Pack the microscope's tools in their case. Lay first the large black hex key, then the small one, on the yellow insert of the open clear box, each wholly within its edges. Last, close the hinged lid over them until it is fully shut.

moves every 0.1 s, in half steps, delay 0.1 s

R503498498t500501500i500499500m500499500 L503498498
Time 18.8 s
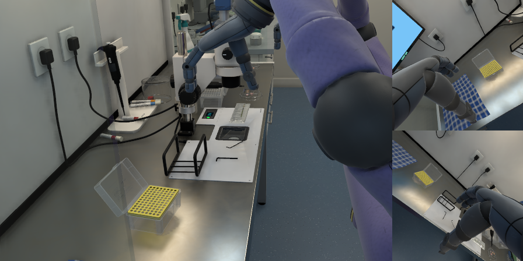C524 R556554491499600500402499519082t517489604i526592607m507592607e605562533 L507552416499600500598501481083t517511604i526408607m507408607e539540342

R497506502500506500500t500511501i500488500m500488500
R489520508501516502500
R480536517502526503500t500515501i500489500m500489500
R474548522501532504500t500513500i500489500m500489500
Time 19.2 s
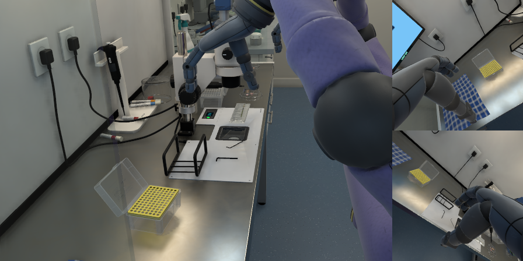C524 R554558492499600501404499527067t517499605i526582607m507582607e605563534 L507552416499600500598501481083t517511604i526408607m507408607e539540343

R470554527501536504500t500513500i500488500m500488500
R470556527502538503500t500512500i500488500m500488500
R469554526502538503500t500512500i500488500m500488500
R469554526502538503500t500499500i500497500m500498500
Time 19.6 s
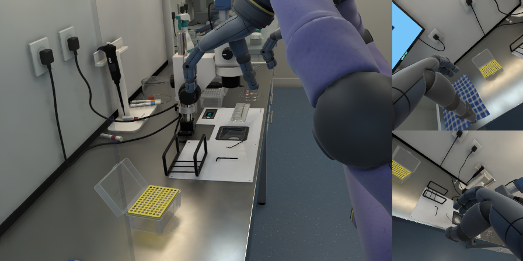C524 R547570498497600502415496552038t517514606i526568607m507568607e604568536 L507552416499600500598501481083t517511604i526408607m507408607e539540343

R470556527502538503500t501508499i500494498m500497499e492512503
R470556527502538503500t500502500i500495500m500495500e494508502
R470554527504538505500t500503500i500495500m500495500e487506500
R469554526505538504500i500499500m500500501e482504499
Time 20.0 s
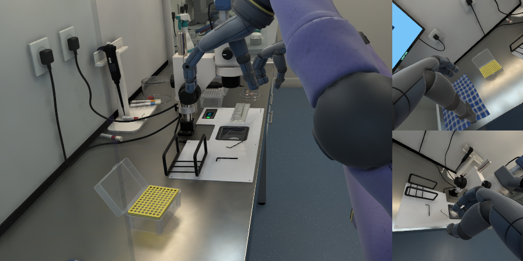C524 R540583505496600505433494574026t517519605i526561606m507561606e603571537 L507552416499600500598501481083t517511604i526408607m507408607e539540343

R469554526504538502500t501514497i500491497m500496499e476500495
R469554526504538502500t500501500i500499500m500499500e475496494
R469554526504538502500t501509498i500492498m500495499e472496493
R469556526504538502500t499496501i500502501m500502501e467500492
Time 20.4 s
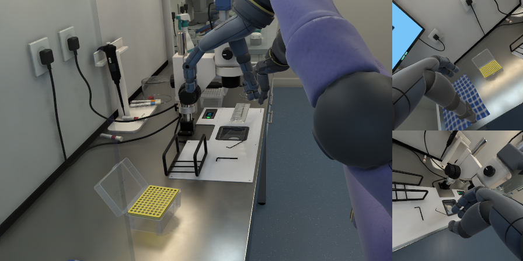C524 R534595511496600509456490590017t517525605i526558606m507558606e599571537 L507552416499600500598501481083t517511604i526408607m507408607e539540343

R469556526504536502500e463502490 L500498497
R469554526504536502500t499495501i500503501m500503501e459502488
R471554524504538502500e454502485
R472556523504538502500e456494481
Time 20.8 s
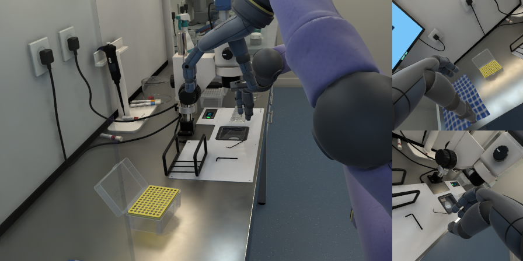C524 R527608517498599512483488598021t517522605i526559607m507559607e592571535 L507552416499600500598501481083t517511604i526408607m507408607e539540343

R474558522504538502500e453494478
R477556520506538501500
R484550512504532499500
R492538506502524499500
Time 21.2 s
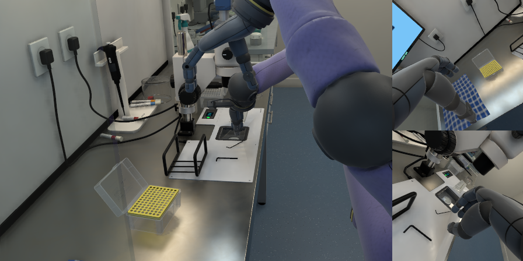C524 R521621522502599515511485598021t517522605i526559607m507559607e582571531 L507552416499600500598501481083t517511604i526408607m507408607e539540343

R498522501500514500500
hold
R503498498
hold
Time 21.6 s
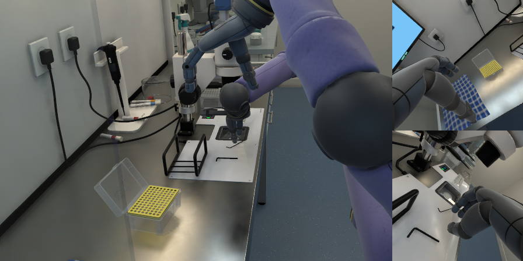C524 R520625523504599515520484597022t517522605i526559607m507559607e578573530 L507552416499600500598501481083t517511604i526408607m507408607e539540343

hold
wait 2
R502494496
R504492495
hold
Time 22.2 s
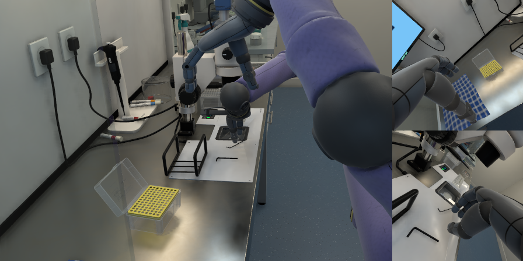C524 R520625523504599515519484597022t517522605i526559607m507559607e578573530 L507552416499600500598501481083t517511604i526408607m507408607e539540342

R502496499
hold
R502500499
R502508496
R500520493
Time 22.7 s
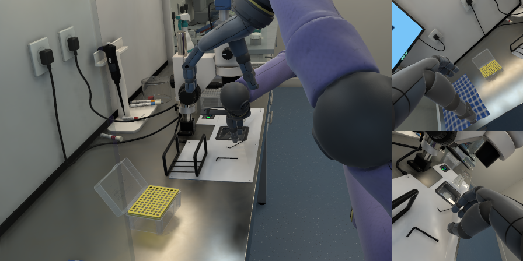C524 R520625523504599515519484597022t517522605i526559607m507559607e578573530 L507552416499600500598501481083t517511604i526408607m507408607e539540343

R498532491
R498536491
R500532493
R501522494
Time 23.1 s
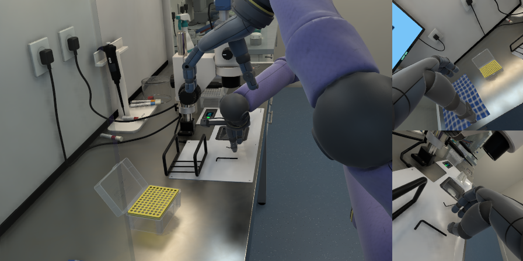C524 R520632521504599515519484597022t517522605i526559607m507559607e576576530 L507552416499600500598501481083t517511604i526408607m507408607e539540343

R500514497
R502506499e495500496
R502502499e494498495
Re496500498
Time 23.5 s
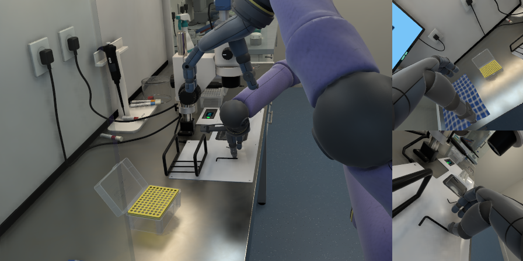C524 R520636521504599515519484597022t517522605i526559607m507559607e575577530 L507552416499600500598501481083t517511604i526408607m507408607e539540343

hold
hold
R500496487
R499498476
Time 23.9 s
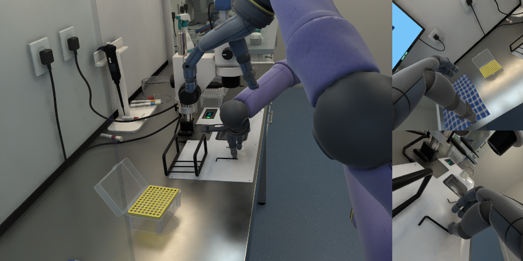C524 R520636521504599515519484597022t517522605i526559607m507559607e575577529 L507552416499600500598501481083t517511604i526408607m507408607e539540343

R496498468
R492498466
R485496464
R481496464e467492472
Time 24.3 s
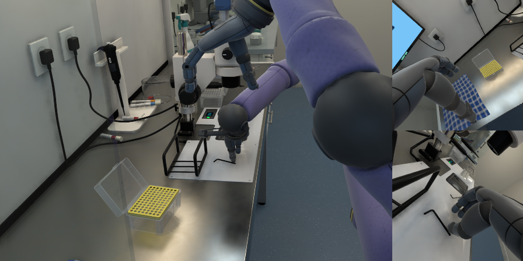C524 R518636514504599515519484597022t517522605i526559607m507559607e571577527 L507552416499600500598501481083t517511604i526408607m507408607e539540343

R479498468e465486466
R475496474e471480464
R480496483e477486472
R488496491
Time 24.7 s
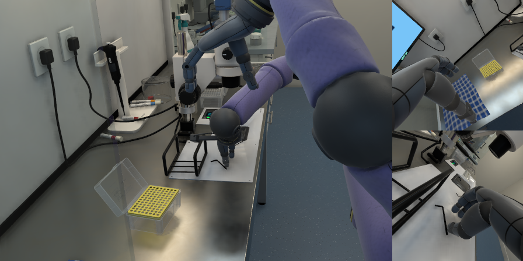C524 R512636509504599515519484597022t517522605i526559607m507559607e565574520 L507552416499600500598501481083t517511604i526408607m507408607e539540343

R496492495
R502484499
R498476504497502502500
R493474510494504502500
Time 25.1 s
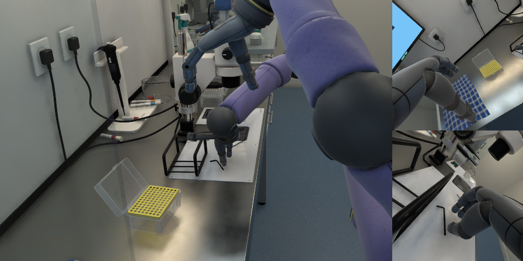C524 R511634508504599515520485597022t517522605i526559607m507559607e564573519 L507552416499600500598501481083t517511604i526408607m507408607e539540342

R482478523487508502500
R472482533481512504500
R474486529482512506500
R482490519488508504500
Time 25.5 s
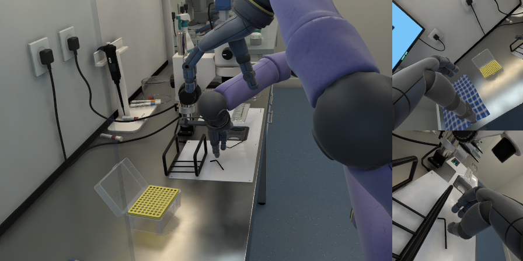C524 R506630513502600504527496596022t517522605i526559607m507559607e566573521 L507552416499600500598501481083t517511604i526408607m507408607e539540342

R493494508494504502500
hold
R502496499
hold
hold
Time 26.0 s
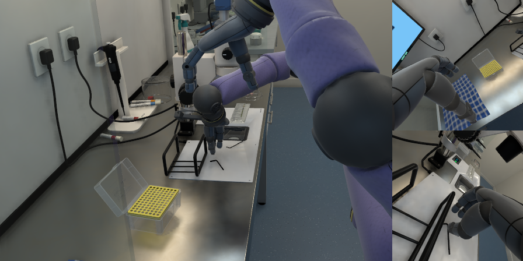C524 R505629515500600500529500596022t517522605i526559607m507559607e566574521 L507552416499600500598501481083t517511604i526408607m507408607e539540342

R502506493500498500500
R503516490500494500500
R504522489500492500500
R504522489500494500500
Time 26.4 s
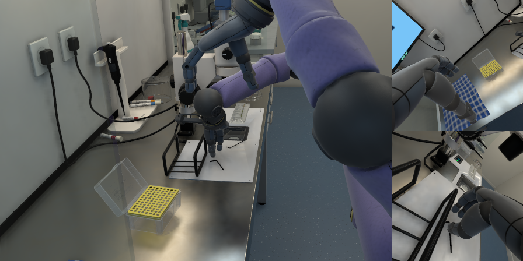C524 R505632514500600500526500596022t517522605i526559607m507559607e566574521 L507552416499600500598501481083t517511604i526408607m507408607e539540342

R502520493
R502516496e491504494
R502510499
R502504499
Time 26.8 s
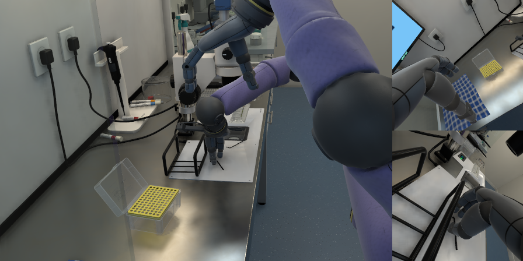C524 R505637513501600500525500597022t517522605i526559607m507559607e565576522 L507552416499600500598501481083t517511604i526408607m507408607e539540343

hold
hold
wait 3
Rt500505500i500495500m500495500
hold
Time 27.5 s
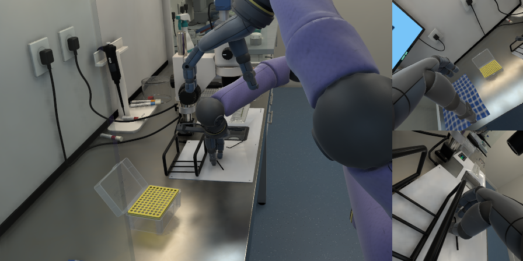C524 R505637513500600500525500597021t517522605i526559607m507559607e565576521 L507552416499600500598501481083t517511604i526408607m507408607e539540343

Rt500505500i500495500m500495500
Rt500504500i500495500m500495500
Rt500504500i500495500m500495500
Rt500504500i500495500m500495500
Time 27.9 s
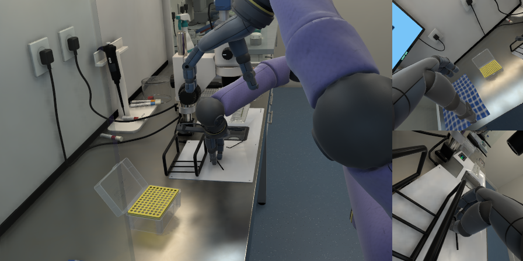C524 R505637513500600500525500597010t517527606i526552607m507552607e565576521 L507552416499600500598501481083t517511604i526408607m507408607e539540343

Rt500505500i500495500m500495500
Rt500505500i500495500m500495500
Rt500505500i500496500m500496500
Rt500506500i500497500m500497500
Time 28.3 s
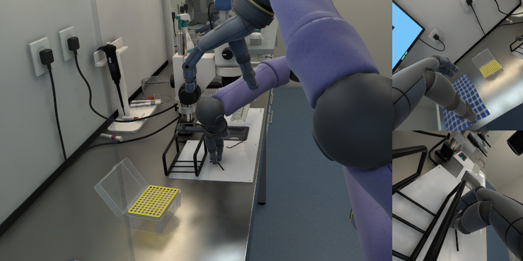C524 R505637513500600500525500597000t517531606i526546607m507546607e565576521 L507552415499600500598501481083t517511604i526408607m507408607e539540343

Rt501507498i500496498m500498499
Rt502519492i500488493m500493496
Rt504529484i500481488m500489494
Rt504529483i500481487m500489494
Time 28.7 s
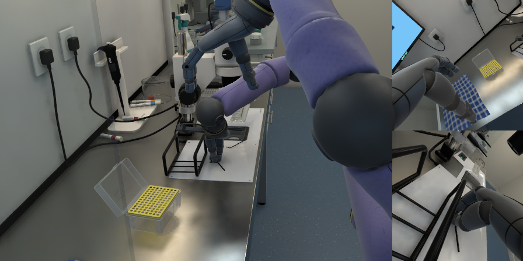C524 R505637513501600500525500597000t518539604i526542605m507542605e565576521 L507552416499600500598501481083t517511604i526408607m507408607e539540343

Rt504526485i500482488m500490495
hold
R502498499
Ri500482488
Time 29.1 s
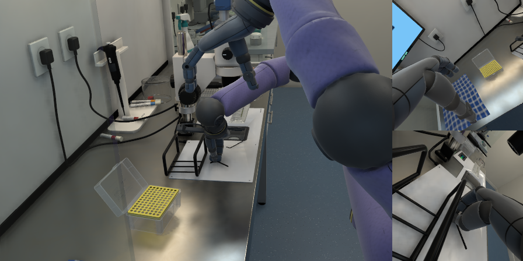C524 R505637513501600500525500597000t517539604i526541605m507541605e565576521 L507552416499600500598501481083t517511604i526408607m507408607e539540343

hold
R503496498
hold
R502492499
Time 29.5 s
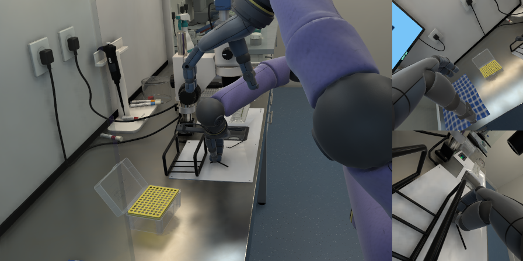C524 R505637513500600500525500597000t517539604i526541605m507541605e565576522 L507552416499600500598501481083t517511604i526408607m507408607e539540343

R502486499
R502478499
R502470499
R500466497
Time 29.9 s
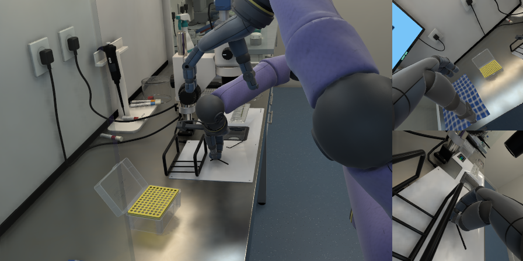C524 R505635513501600500525500597000t517539604i526541605m507541605e565575522 L507552416499600500598501481083t517511604i526408607m507408607e539540343

R502470496
R503478498
hold
hold
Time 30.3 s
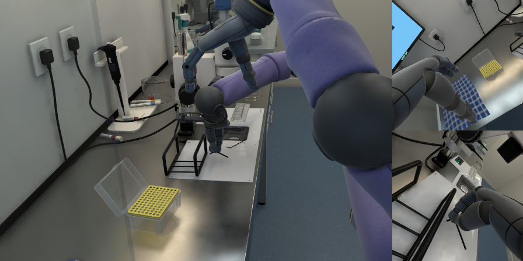C524 R505630513501600500525500597000t517539604i526540605m507540605e566573521 L507552416499600500598501481083t517511604i526408607m507408607e539540343

hold
R505490484501490502500
R508482467501478502500
R510476450500470500500
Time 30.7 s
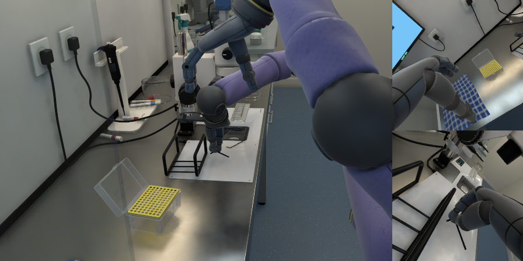C524 R505629511500600500520500598000t517539604i526540605m507540605e566573521 L507552416499600500598501481083t517511604i526408607m507408607e539540343

R508476441499466498500e499480488
R503476438500462500500e495478484
R499478438500462500500
R493482438500462500500
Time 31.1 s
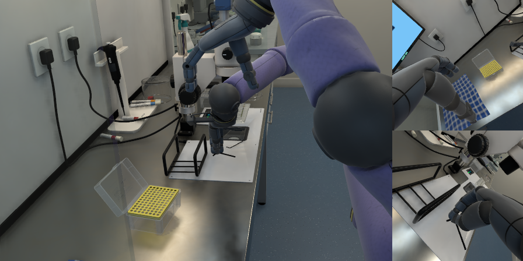C524 R506624499500600500494500600000t517539604i526540605m507540605e567568520 L507552416499600500598501481083t517511604i526408607m507408607e539540343

R487484437500462500500
R483486438500460500500
R480488440500462500500
R476490438500462500500e480492473
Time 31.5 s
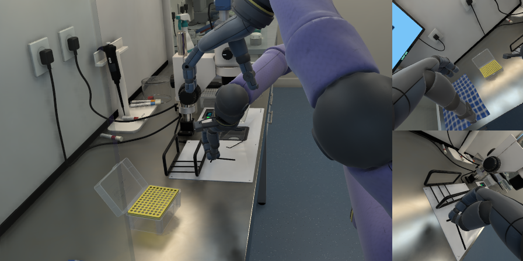C524 R503621486500600501465500594000t517539604i526540605m507540605e565566516 L507552415499600500598501481083t517511604i526408607m507408607e539540343

R473490438500462500500e478494471
R471490439498462501500e478500474
R471492439498462501500e479500476
R471492439500462500500
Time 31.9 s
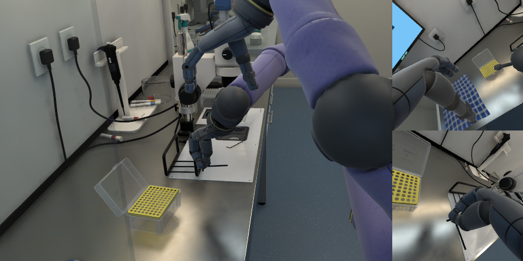C524 R496620473500600500440500580000t517539604i526540605m507540605e561565511 L507552415499600500598501481083t517511604i526408607m507408607e539540343

R471492439500462500500
R468492441498462501500
R465490444498462501500
R463490445500462500500
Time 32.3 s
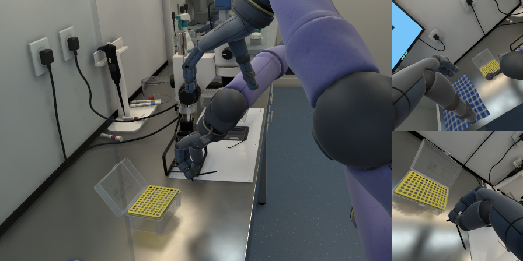C524 R489618460500600500420500560000t517539604i526540605m507540605e556565505 L507552415499600500598501481083t517511604i526408607m507408607e539540342

R463492448500460500500e480508473
R458490451498460501500
R455490454498462501500
R453490458498462501500
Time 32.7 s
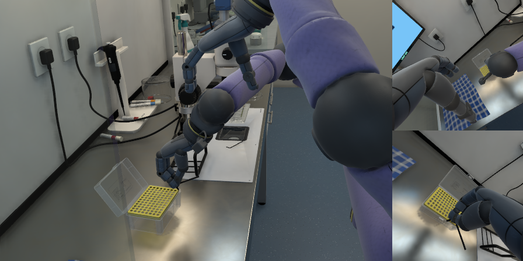C524 R480617449500600500406500534000t517539604i526540605m507540605e552567500 L507552415499600500598501481083t517511604i526408607m507408607e539540343

R451492462498462501500
R456502468500462500500
R465510474500462500500
R480516483498470501500
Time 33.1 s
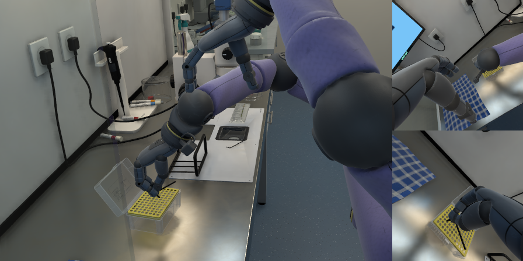C524 R469617442500600500400500507000t517539604i526540605m507540605e547572494 L507552415499600500598501481083t517511604i526408607m507408607e539540343

R492518493498480501500
R500512500
Re499502498
hold
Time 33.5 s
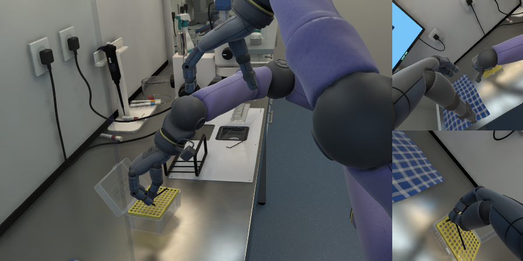C524 R467620441500600500400500494000t517539604i526540605m507540605e545576494 L507552415499600500598501481083t517511604i526408607m507408607e539540342

R503496498501498502500
hold
R503498500500500500500
R503498500
hold
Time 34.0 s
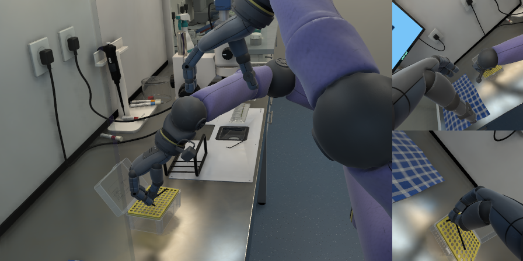C524 R467620440500600500400500493000t517539604i526540605m507540605e545576494 L507552415499600500598501481083t517511604i526408607m507408607e539540342

hold
R503498500
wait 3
R505504506
R507510512
R507516512
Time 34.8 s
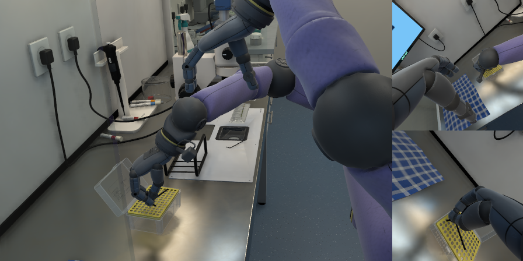C524 R468621442500600500400500494000t517539604i526540605m507540605e546576495 L507552415499600500598501481083t517511604i526408607m507408607e539540343

R505516506
R504512502
R503506500
hold
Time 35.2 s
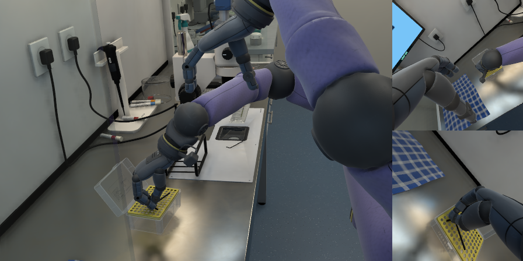C524 R468625443500600500400500494000t517539604i526540605m507540605e546578497 L507552415499600500598501481083t517511604i526408607m507408607e539540342

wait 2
Rt503523487i500486490m500494496
Rt501509495i500497496m500503499
Rt500491501i500511501m500511501
Rt499485502i500516502m500515502
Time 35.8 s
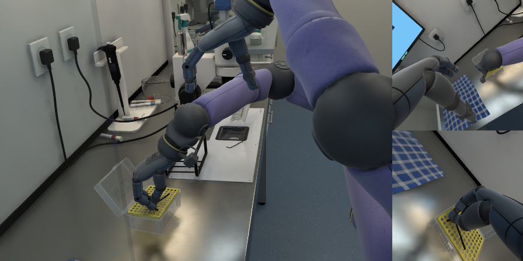C524 R468625443500600500400500494000t517539604i526541605m507541605e546578497 L507552415499600500598501481083t517511604i526408607m507408607e539540342

Rm500513502
Ri500508501m500508501
hold
hold
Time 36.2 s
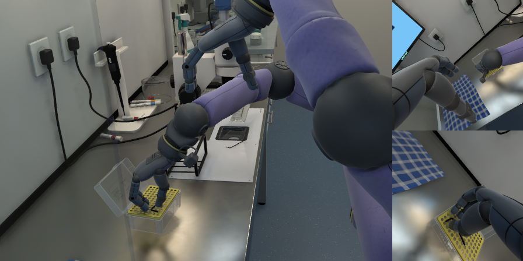C524 R468625443500600500400500494014t516526606i526556607m507556607e546578497 L507552415499600500598501481083t517511604i526408607m507408607e539540342

hold
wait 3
R514484512t500497500i500502500m500502500
R529472528
R550476550500500503500e539482558
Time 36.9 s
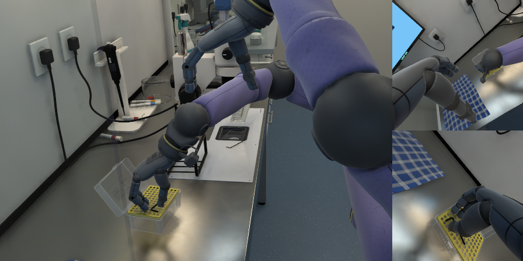C524 R469624444500600500400500494017t516524606i526557606m507557606e547577498 L507552415499600500598501481083t517511604i526408607m507408607e539540343

R567490569501500504500
R575496579
R575498579500500503500
R576498578500500503500e573510577
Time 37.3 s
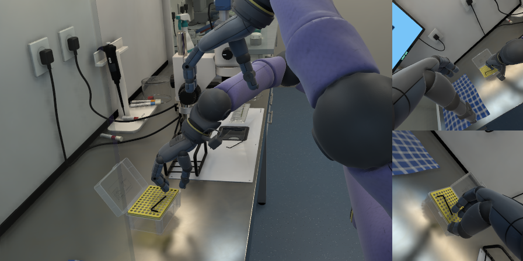C524 R482621457497600500400497494021t516522606i526559607m507559607e558575514 L507552415499600500598501481083t517511604i526408607m507408607e539540342

R576496578500500503500e580512573
R575496576500500503500e588516567
R572498579500500503500
R569496581500500503500
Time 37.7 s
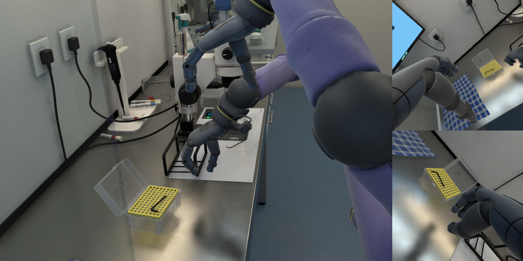C524 R498621474494600499400494494021t516522606i526559606m507559606e576578530 L507552416499600500598501481083t517511604i526408607m507408607e539540342

R568496584501500504500
R563496587
R557496589501500502500
R551496592500500503500
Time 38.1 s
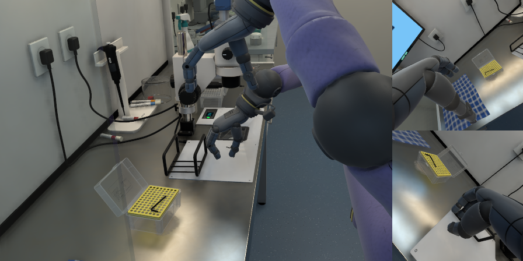C524 R512621492491600499401491494021t516522606i526559607m507559606e598586541 L507552416499600500598501481083t517511604i526408607m507408607e539540343

R548496594500500503500
R545496596501500504500 L502498496
R542498596
R541498597500500503500
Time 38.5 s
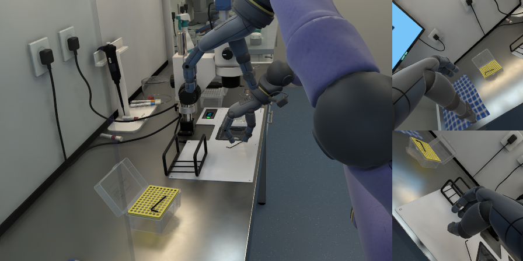C524 R522621513489599499401489494021t516522606i526559606m507559606e617596544 L507552416499600500598501481083t517511604i526408607m507408607e539540342

R538500597501500504500
R524508592501500504500
R506520581501500504500e515514496
R488524551e494506499
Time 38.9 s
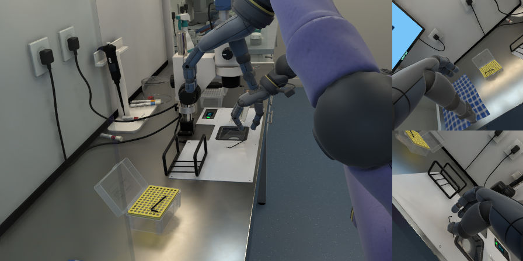C524 R530623534486599499401486494021t516522606i526559606m507559606e629601543 L507552416499600500598501481083t517511604i526408607m507408607e539540342

R480522523501500502500
R485510504501500502500
hold
hold
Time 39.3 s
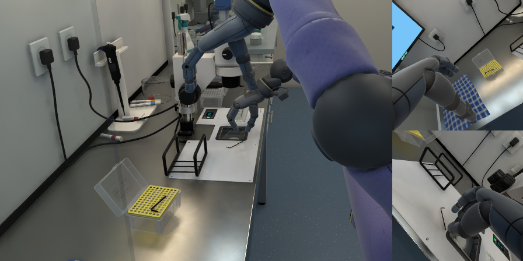C524 R527628541484599499401484494021t516522606i526559606m507559606e628602543 L507552416499600500598501481083t517511604i526408607m507408607e539541342

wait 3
R500496497
R499494496
hold
R502496496
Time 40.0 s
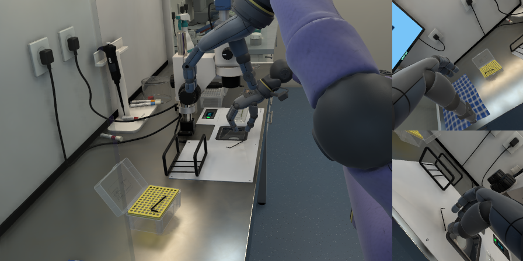C524 R526628541484599499401484494021t516522606i526559606m507559606e628602543 L507552416499600500598501481083t517511604i526408607m507408607e539541343

hold
hold
R494504502
R486514505
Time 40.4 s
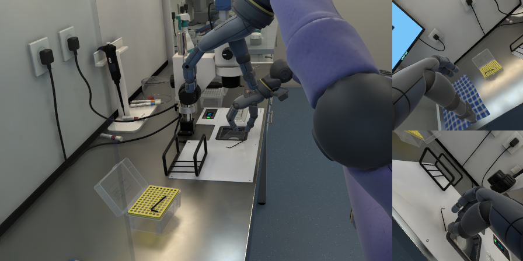C524 R526628541484599499401484494021t516522606i526559607m507559606e628602543 L507552416499600500598501481083t517511604i526408607m507408607e539541342

R479524508
R476526511
R480524507
R491520502
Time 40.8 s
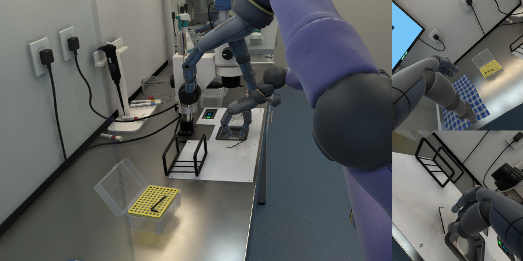C524 R522633544485599499401485494021t516522606i526559606m507559606e624601544 L507552416499600500598501481083t517511604i526408607m507408607e539541342

R497512500
R502506499
R502502499
hold
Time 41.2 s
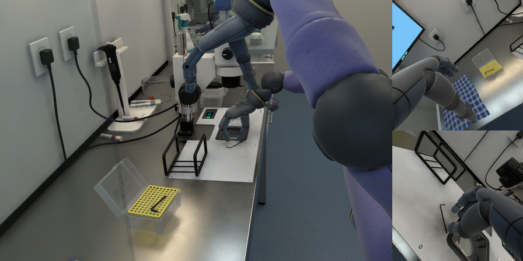C524 R521636544484599499401484494021t516522606i526559607m507559606e623601544 L507552416499600500598501481083t517511604i526408607m507408607e539541342

hold
R510496490
R517496482
R524496475t501500499
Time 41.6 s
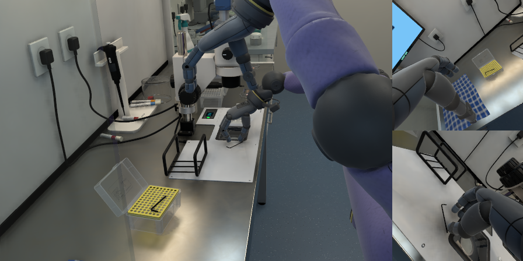C524 R522637543484599499401484494021t516522606i526559606m507559606e624601544 L507552416499600500598501481083t517511604i526408607m507408607e539541342

R524496469
R522496466
R518498461
R513498460t500500501
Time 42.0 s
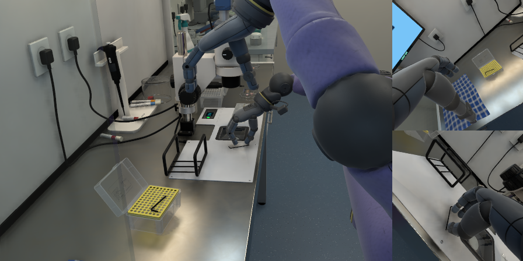C524 R526636537484599499401484494021t517522605i526559606m507559606e628603543 L507552416499600500598501481083t517511604i526408607m507408607e539541342

R506496458
R500496457
R495498456
R487498460
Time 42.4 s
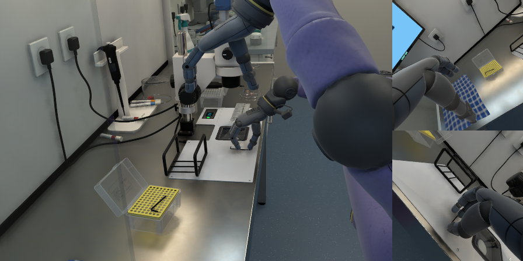C524 R527636528484599499401484494021t517522606i526559606m507559606e629603543 L507552416499600500598501481083t517511604i526408607m507408607e539541343

R482498463
R487498472
R492496483t500499499
R498490494
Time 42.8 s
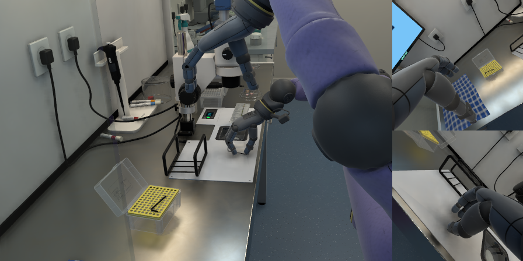C524 R523636522484599499401484494021t517522606i526559606m507559607e625601543 L507552416499600500598501481083t517511604i526408607m507408607e539541343

R500484500
R498476507500500497500
R492474519501498492500t500500501
R482476533501496484500
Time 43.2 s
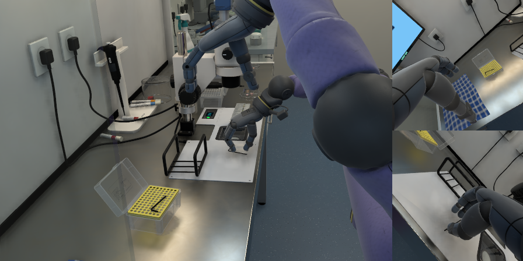C524 R523633523486599499401486493022t517521605i526559606m507559606e623601544 L507552416499600500598501481083t517511604i526408607m507408607e539541343

R478480541501494482500
R482486536502496483500
R488490527502498489500
R494492512501498494500
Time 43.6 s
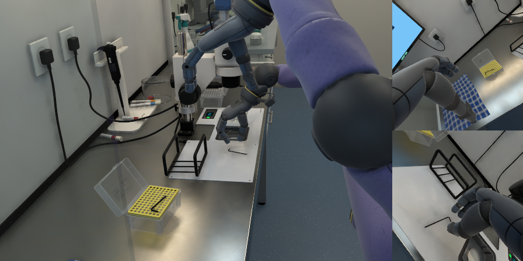C524 R519630531498600500400498490022t517521606i526559606m507559606e615597544 L507552416499600500598501481083t517511604i526408607m507408607e539541343

R500496503
hold
hold
hold
R501500494500494500500
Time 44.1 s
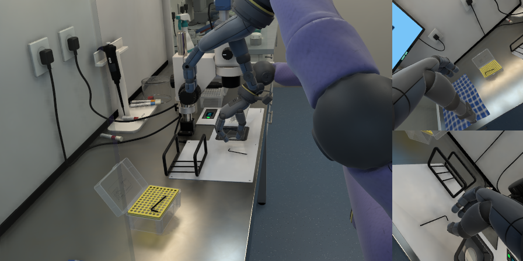C524 R518630532500600500401500489022t517521606i526559606m507559606e613597544 L507552416499600500598501481083t517511604i526408607m507408607e539541342

R498504491500484500500
R496510488501478502500
R495512484501474502500
R496514485500474500500
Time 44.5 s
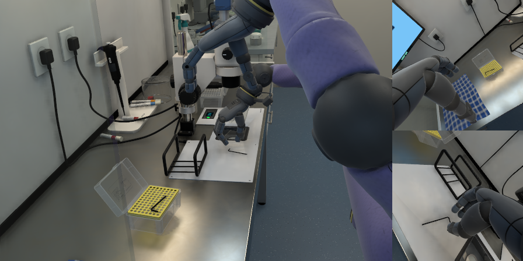C524 R518632531500600500403500477022t517521606i526559607m507559607e612597544 L507552416499600500598501481083t517511604i526408607m507408607e539541342

R496514488500476500500
R498514491500484500500
R501514494e493494500
R503510498
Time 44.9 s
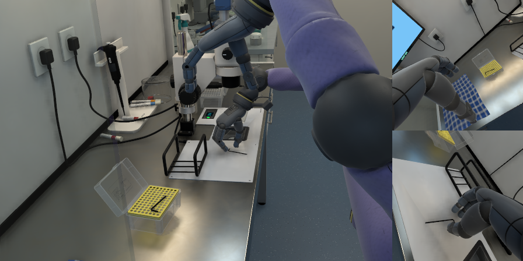C524 R517636529500600500407500463022t517521606i526559606m507559606e610597544 L507552416499600500598501481083t517511604i526408607m507408607e539541343

R503504498
hold
hold
R502496499
R502490499t500500499
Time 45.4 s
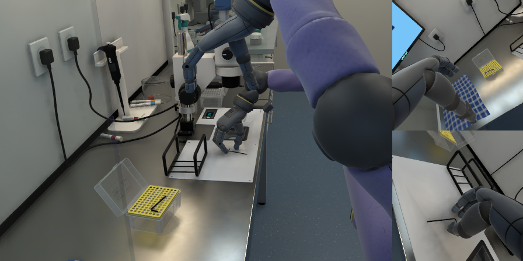C524 R517637529500600500407500463022t517521606i526559606m507559606e610596544 L507552415499600500598501481083t517511604i526408607m507408607e539540342

R501490502
R501494502
R503502500
R502506499
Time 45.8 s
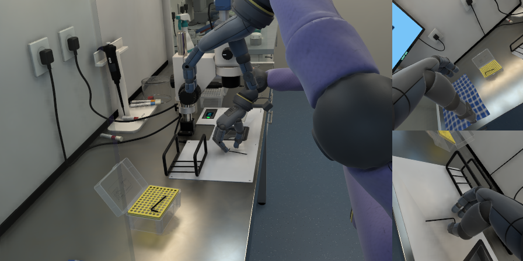C524 R517637529500600500407500463022t517521605i526559606m507559606e610596544 L507552416499600500598501481083t517511604i526408607m507408607e539540342

R502504499
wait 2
Rt500504500i500496500m500496500
hold
Ri500495500m500495500
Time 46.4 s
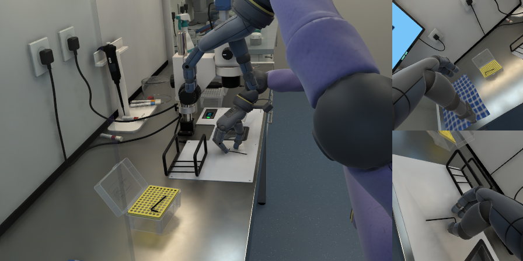C524 R517637530499600500407500463018t517523605i526557606m507557606e610597544 L507552415499600500598501481083t517511604i526408607m507408607e539540342

Rt500503500i500496500m500496500
Ri500496500m500496500
Rt500503500i500496500m500496500
Rt500503500i500496500m500496500
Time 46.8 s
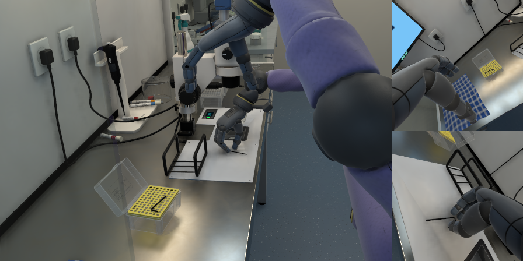C524 R517637530500600500407500463010t517526605i526552606m507552606e610597544 L507552416499600500598501481083t517511604i526408607m507408607e539540342

Rt500504500i500496500m500496500
Ri500496500m500496500
Rt500499500i500496500m500496500
Rt500506499i500497499m500499500
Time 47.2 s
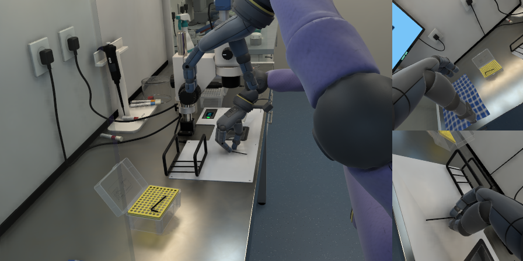C524 R517637530500600500407500464003t517528605i526547606m507547606e610597544 L507552416499600500598501481083t517511604i526408607m507408607e539540342

Rt502518493i500489494m500495497
Rt503529487i500483489m500491495
Rt504527486i500482489m500491496
Rt503523488i500484490
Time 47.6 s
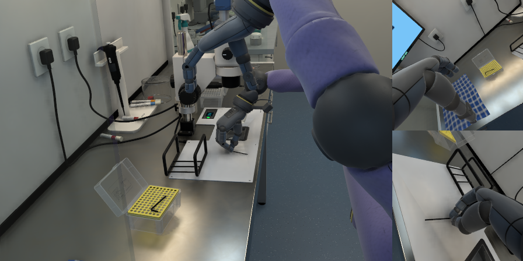C524 R517638530500600500407500463000t517538603i526542604m507542604e610597544 L507552416499600500598501481083t517511604i526408607m507408607e539540342

hold
Rt503521488
Rt503516491i500487492m500495497
Rt502512494i500490494m500497498
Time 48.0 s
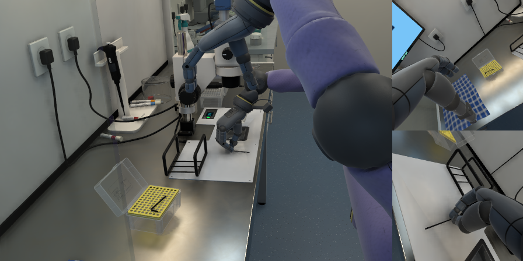C524 R517638530500600500407500463000t517539603i526542605m507542605e610597544 L507552416499600500598501481083t517511604i526408607m507408607e539540342

Rt502509496i500492496m500498499
Rt502512495i500490495m500496499
Rt502513494m500495498
Rt502515494i500489494
R502498499t502516493i500488493
Rt503517492m500494497
Rt503518491i500487492
Rt502512495i500491495m500496498
Rt500504498i500496498m500499500
Rt502514493i500490494m500496498
Rt503522489i500484490m500492496
Rt504523488
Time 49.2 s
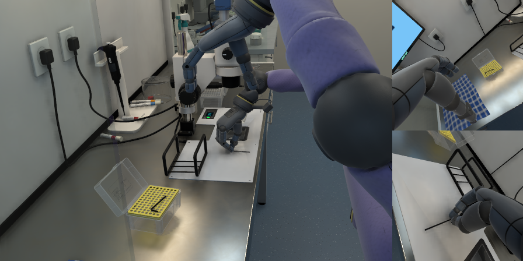C524 R517638530500600500407500464000t517537603i526542605m507542605e610597544 L507552415499600500598501481083t517511604i526408607m507408607e539540342

R502500499i500483489m500492496
Rt504522488
Rt504523486i500483488m500491495
R502498499
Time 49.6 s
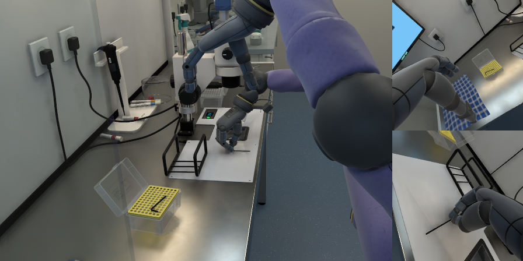C524 R517638530500600500407500463000t517539603i526541605m507541605e610597544 L507552415499600500598501481083t517511604i526408607m507408607e539540342

R503496498
R503492498t504523487
R502484496
R507474492
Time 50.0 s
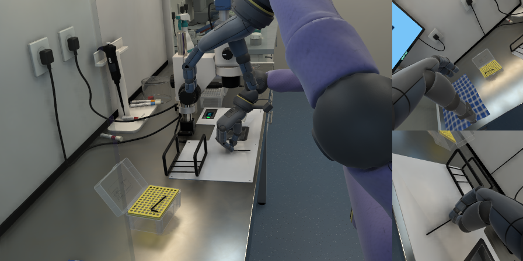C524 R517638530500600500407500464000t517540603i526541605m507541605e610597544 L507552416499600500598501481083t517511604i526408607m507408607e539540343

R512466489
R515466486
R513472488
R508484491
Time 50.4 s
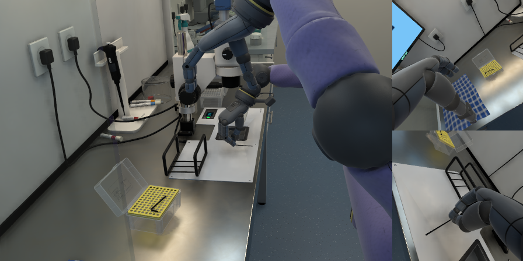C524 R519632528500600500407500463000t517540603i526541605m507541605e612596544 L507552416499600500598501481083t517511604i526408607m507408607e539540342

R504492495
hold
hold
R492492473500492500500
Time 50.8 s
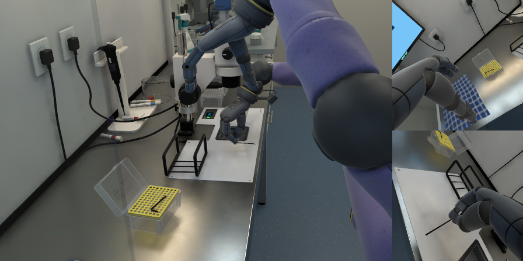C524 R519630527500600500407500464000t517540603i526541605m507541605e612596544 L507552416499600500598501481083t517511604i526408607m507408607e539540342

R482486446500486500500
R471482419500478500500
R466480405500474500500
R463480398500472500500e426472485
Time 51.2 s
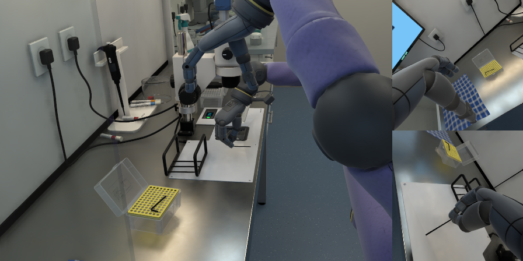C524 R515628515500600500412500452000t517540603i526541605m507541605e606594544 L507552415499600500598501481083t517511604i526408607m507408607e539540342

R461478399500472500500
R458476401500472500500
R455478404500472500500
R449480406498472501500e408478457
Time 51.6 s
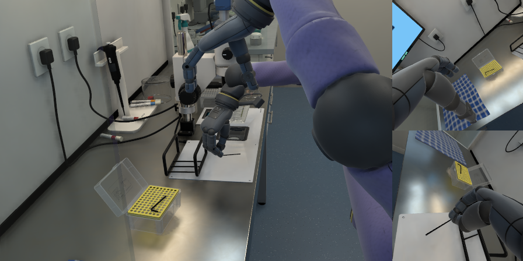C524 R505624494500600500424500435000t517540603i526541605m507541605e590589539 L507552416499600500598501481083t517511604i526408607m507408607e539540342

R443480411498472501500
R436480415501472502500
R431482419500472500500
R428482421498472501500
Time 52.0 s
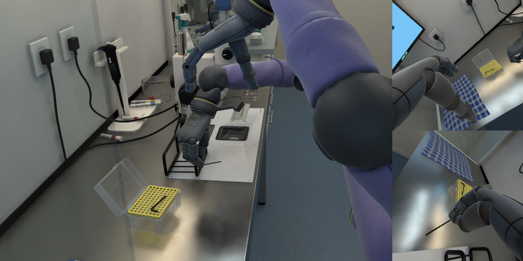C524 R492620475500600501439500420000t517540603i526541605m507541605e571585529 L507552415499600500598501481083t517511604i526408607m507408607e539540342

R427482423498474501500e410494407
R431484429501474502500
R435482434501476502500
R448490444498480501500
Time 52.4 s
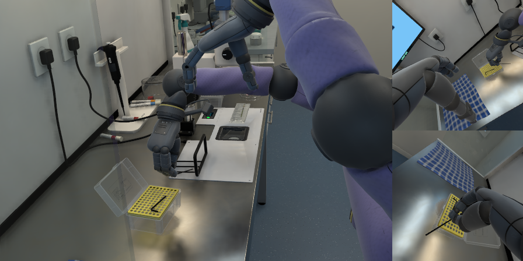C524 R476617460500600500457500410000t517540603i526541605m507541605e552584510 L507552415499600500598501481083t517511604i526408607m507408607e539540343

R460498457498482501500
R468500467501484502500
R472504469501486502500
R482512476501488502500
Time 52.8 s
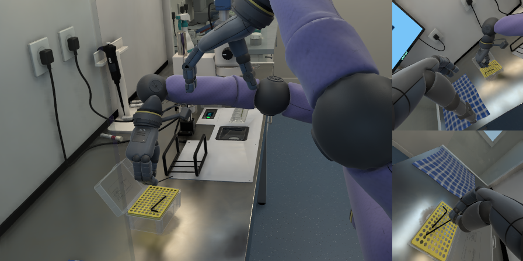C524 R466616451500600500469500405000t517540603i526541605m507541605e541585490 L507552415499600500598501481083t517511604i526408607m507408607e539540342

R493518488500490500500
R500512497
hold
hold
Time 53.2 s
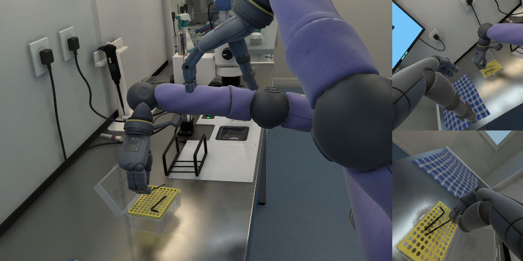C524 R463620448500600500475500403000t517540603i526541605m507541605e538587476 L507552415499600500598501481083t517511604i526408607m507408607e539540342

hold
R507498500
hold
R507502502
R505512506
R503520508
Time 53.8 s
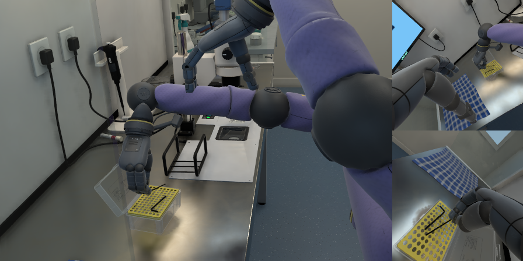C524 R463620449500600500475500403000t517540603i526541605m507541605e538588476 L507552415499600500598501481083t517511604i526408607m507408607e539540342

R504522505
R505518504
R507512502
R507506500
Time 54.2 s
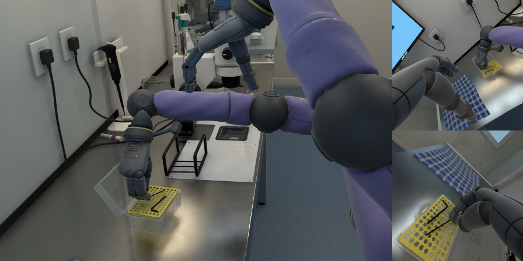C524 R462625450500600500475500403000t517540603i526541605m507541605e537590476 L507552415499600500598501481083t517511604i526408607m507408607e539540342

hold
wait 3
Rt504522487
Rt503515491i500489492m500496497
Rt501499499i500503498m500506500
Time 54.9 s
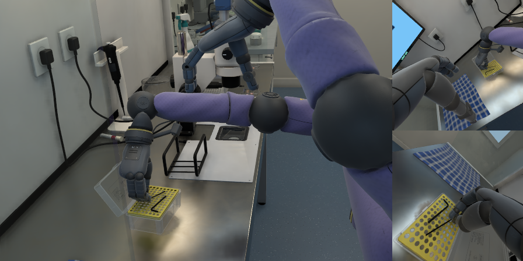C524 R462626450500600500475500403000t517540603i526541605m507541605e537591476 L507552415499600500598501481083t517511604i526408607m507408607e539540342

Rt500486502i500513501m500514501
Rt500485503i500514502
Rm500510502
hold
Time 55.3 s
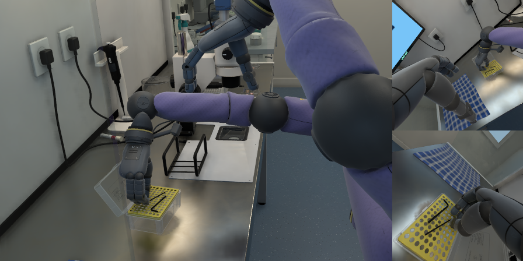C524 R462626450500600500475500403010t517528605i526554606m507554606e537591476 L507552415499600500598501481083t517511604i526408607m507408607e539540342

hold
hold
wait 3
R506480501500508500500t500496500i500504500m500504500
R504462502500516500500t500484500i500516500m500516500
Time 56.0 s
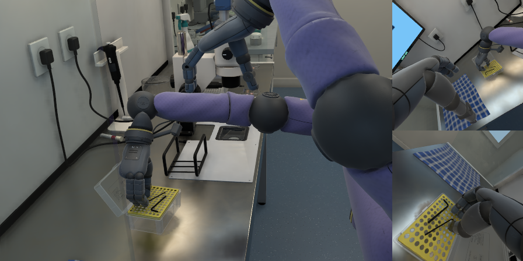C524 R462626450500600500475500403017t517524606i526557607m507557607e537591476 L507552415499600500598501481083t517511604i526408607m507408607e539540342

R502458503501524502500t500482500i500518500m500517500
R501468504500532500500m500514500
R499470506500536500500e513478538
R496472505500538500500t500497500
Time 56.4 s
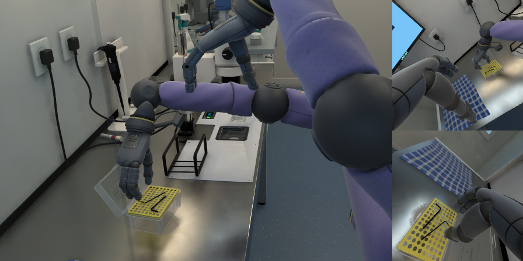C524 R462618451500600500459500409049t517508606i526573607m507573607e539587484 L507552415499600500598501481083t517511604i526408607m507408607e539540342

R495470504500538500500
R495472504500536500500
R494470505500536500500
R494470505500538500500
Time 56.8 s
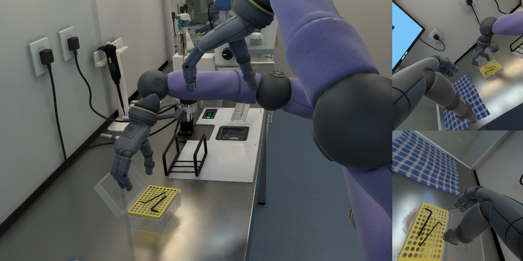C524 R460613452500600500435500424054t517505606i526575607m507575607e542581490 L507552415499600500598501481083t517511604i526408607m507408607e539540342

R495472504500538500500
R494474505501536502500
R492476506501536502500e504474489
R490478507500538500500e502476483
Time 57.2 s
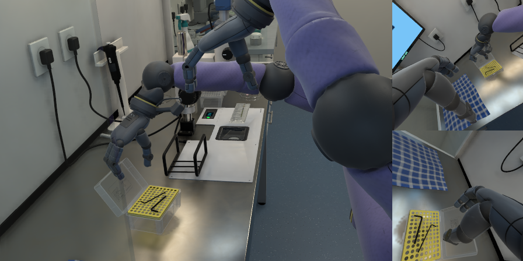C524 R458607453500600500417500444054t517505606i526575607m507575607e544576492 L507552415499600500598501481083t517511604i526408607m507408607e539540342

R489480508500538500500e500482480
R488482507500536500500e498486474
R486486508500536500500
R483490510500536500500
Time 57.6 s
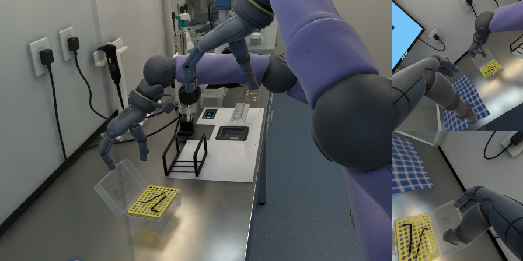C524 R455603455500600500405500469054t517505606i526575607m507575607e545571488 L507552415499600500598501481083t517511604i526408607m507408607e539540343

R483498510500536500500
R481500512501538502500
R486504511501538502500
R489510508500536500500
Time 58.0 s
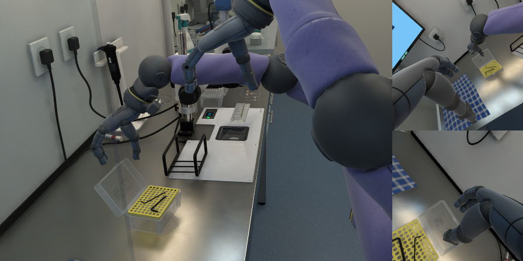C524 R450603458500600500400500497054t517505606i526575607m507575607e544570482 L507552415499600500598501481083t517511604i526408607m507408607e539540342

R492516506502536499500
R497520502502536499500
R501530502500528500500
R502538503500520500500
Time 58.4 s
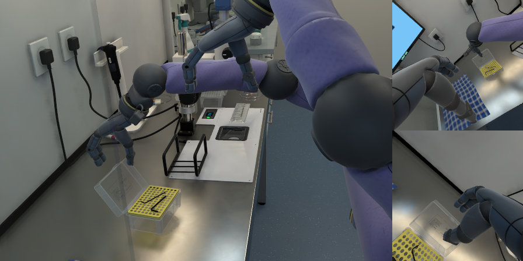C524 R448606459500600500403500524054t517505606i526575607m507575607e542571476 L507552415499600500598501481083t517511604i526408607m507408607e539540342

R503544500500510500500
R504542499
R506534501
R504526499
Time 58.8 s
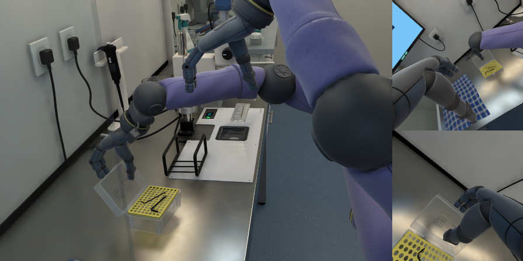C524 R448615459500600500405500533054t517505606i526575607m507575607e541574477 L507552415499600500598501481083t517511604i526408607m507408607e539540342

R504514499
hold
hold
hold
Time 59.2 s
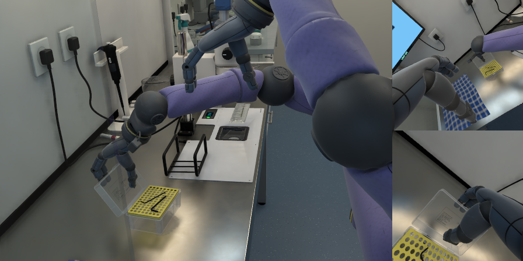C524 R448619459500600500405500532054t517505606i526575607m507575607e541575478 L507552415499600500598501481083t517511604i526408607m507408607e539540342

hold
hold
R504496502
hold
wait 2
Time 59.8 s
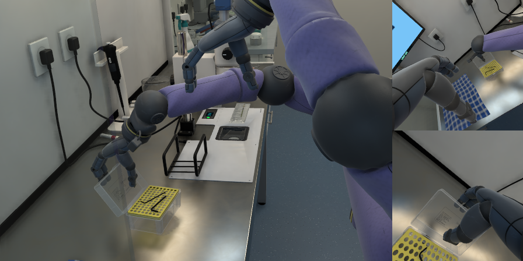C524 R448619460500600500405500532054t517505606i526575607m507575607e541575479 L507552415499600500598501481083t517511604i526408607m507408607e539540342

R519488496
R531478492
R531472492
R527476492
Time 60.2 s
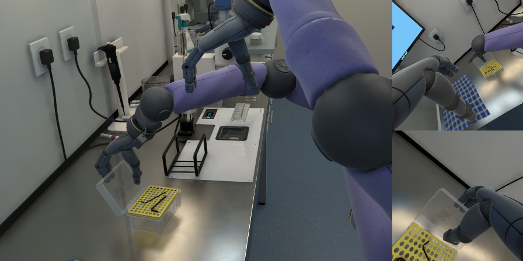C524 R451616459500600500405500532054t517505606i526575607m507575607e543572481 L507552415499600500598501481083t517511604i526408607m507408607e539540342

R528476491
R530476490
R536476488
R542480489
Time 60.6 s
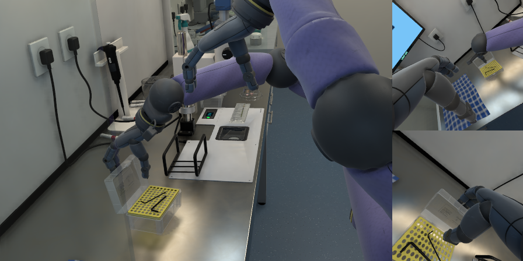C524 R457612456500600500405500532054t517505606i526575607m507575607e546567484 L507552415499600500598501481083t517511604i526408607m507408607e539540342

R545484486
R546490485e517478512
R548496484e520474510
R548500487e516480511
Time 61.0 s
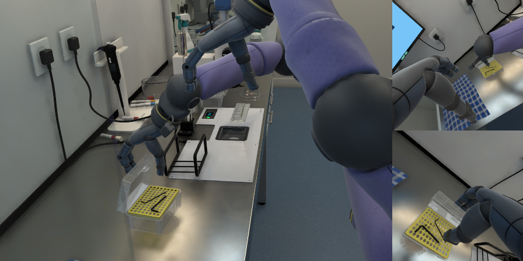C524 R466610453500600500405500532054t517505606i526575607m507575607e551561489 L507552415499600500598501481083t517511604i526408607m507408607e539540342

R546506485
R545516486
R540520487
R539522488
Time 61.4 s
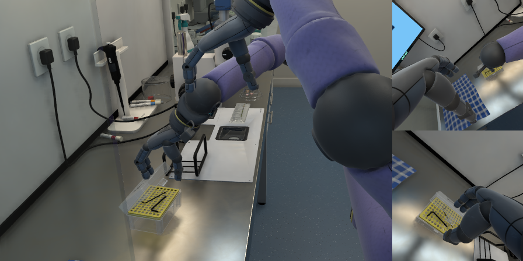C524 R476612450500600500405500532054t517505606i526575607m507575607e555557492 L507552415499600500598501481083t517511604i526408607m507408607e539540342

R534524489
R528526491
R521522492
R516514495
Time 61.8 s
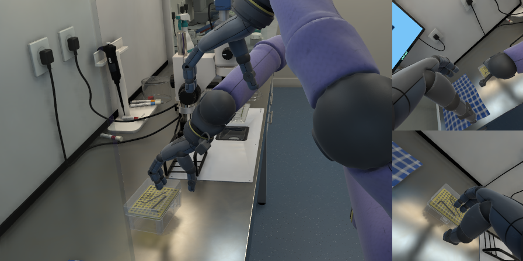C524 R482618448500600500405500532054t517505606i526575607m507575607e556556494 L507552415499600500598501481083t517511604i526408607m507408607e539540342

R509510498
R504510499
R502512499
R502512499
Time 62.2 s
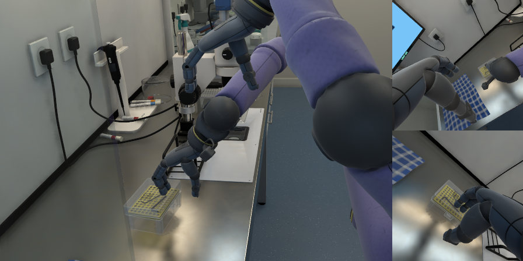C524 R483621448500600500405500532054t517505606i526575607m507575607e556557494 L507552415499600500598501481083t517511604i526408607m507408607e539540342

hold
R503504500502500499500
hold
hold
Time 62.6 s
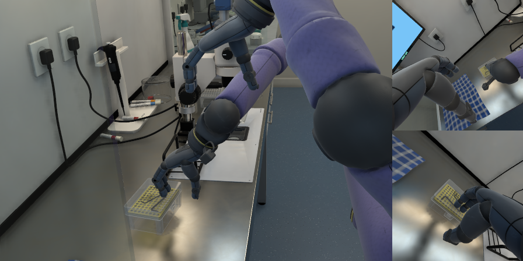C524 R483622448500600500405500532054t517505606i526575607m507575607e555557494 L507552415499600500598501481083t517511604i526408607m507408607e539540342

R503488500e501496494
R507472500e508488497
R523446498e521476504
R544430499
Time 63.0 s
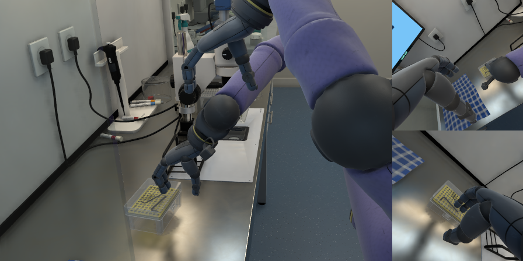C524 R484618448500600500405500532054t517505606i526575607m507575607e556556493 L506552415499600500598501481083t517511604i526408607m507408607e539540342

R564426499
R570430500e538480531
R560442500e529490528
R543460500
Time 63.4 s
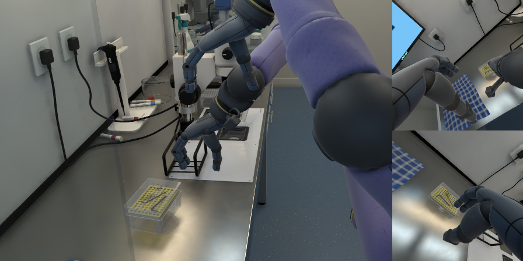C524 R497604447500600500405500532054t517505606i526575607m507575607e565549498 L507552415499600500598501481083t517511604i526408607m507408607e539540342

R522478499
R509492498
hold
hold
hold
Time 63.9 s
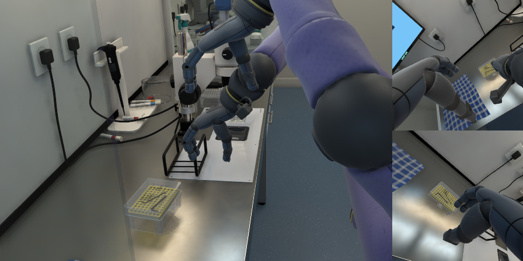C524 R501600447500600500405500532054t517505606i526575607m507575607e568547501 L507552415499600500598501481083t517511604i526408607m507408607e539540342

hold
hold
R500498497
hold
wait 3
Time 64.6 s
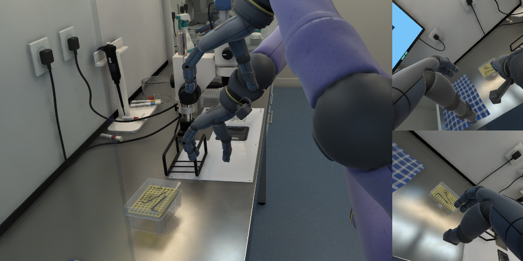C524 R501600447500600500405500532054t517505606i526575607m507575607e568547500 L507552415499600500598501481083t517511604i526408607m507408607e539540342

hold
hold
hold
hold
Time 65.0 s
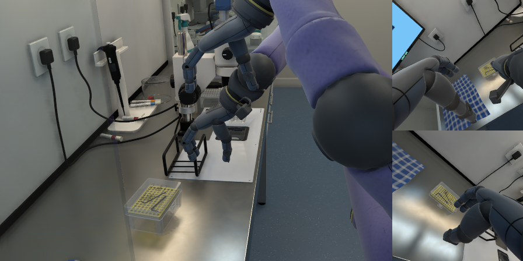C524 R501600447500600500405500532054t517505606i526575607m507575607e568547500 L507552415499600500598501481083t517511604i526408607m507408607e539540342

hold
hold
hold
hold
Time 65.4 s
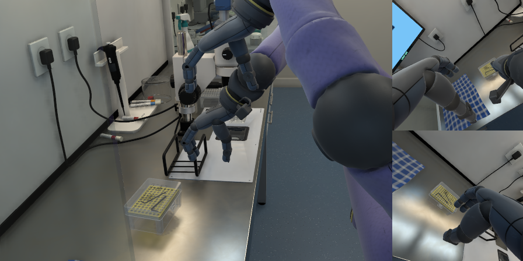C524 R501600447500600500405500532054t517505606i526575607m507575607e568547500 L507552415499600500598501481083t517511604i526408607m507408607e539540342

done
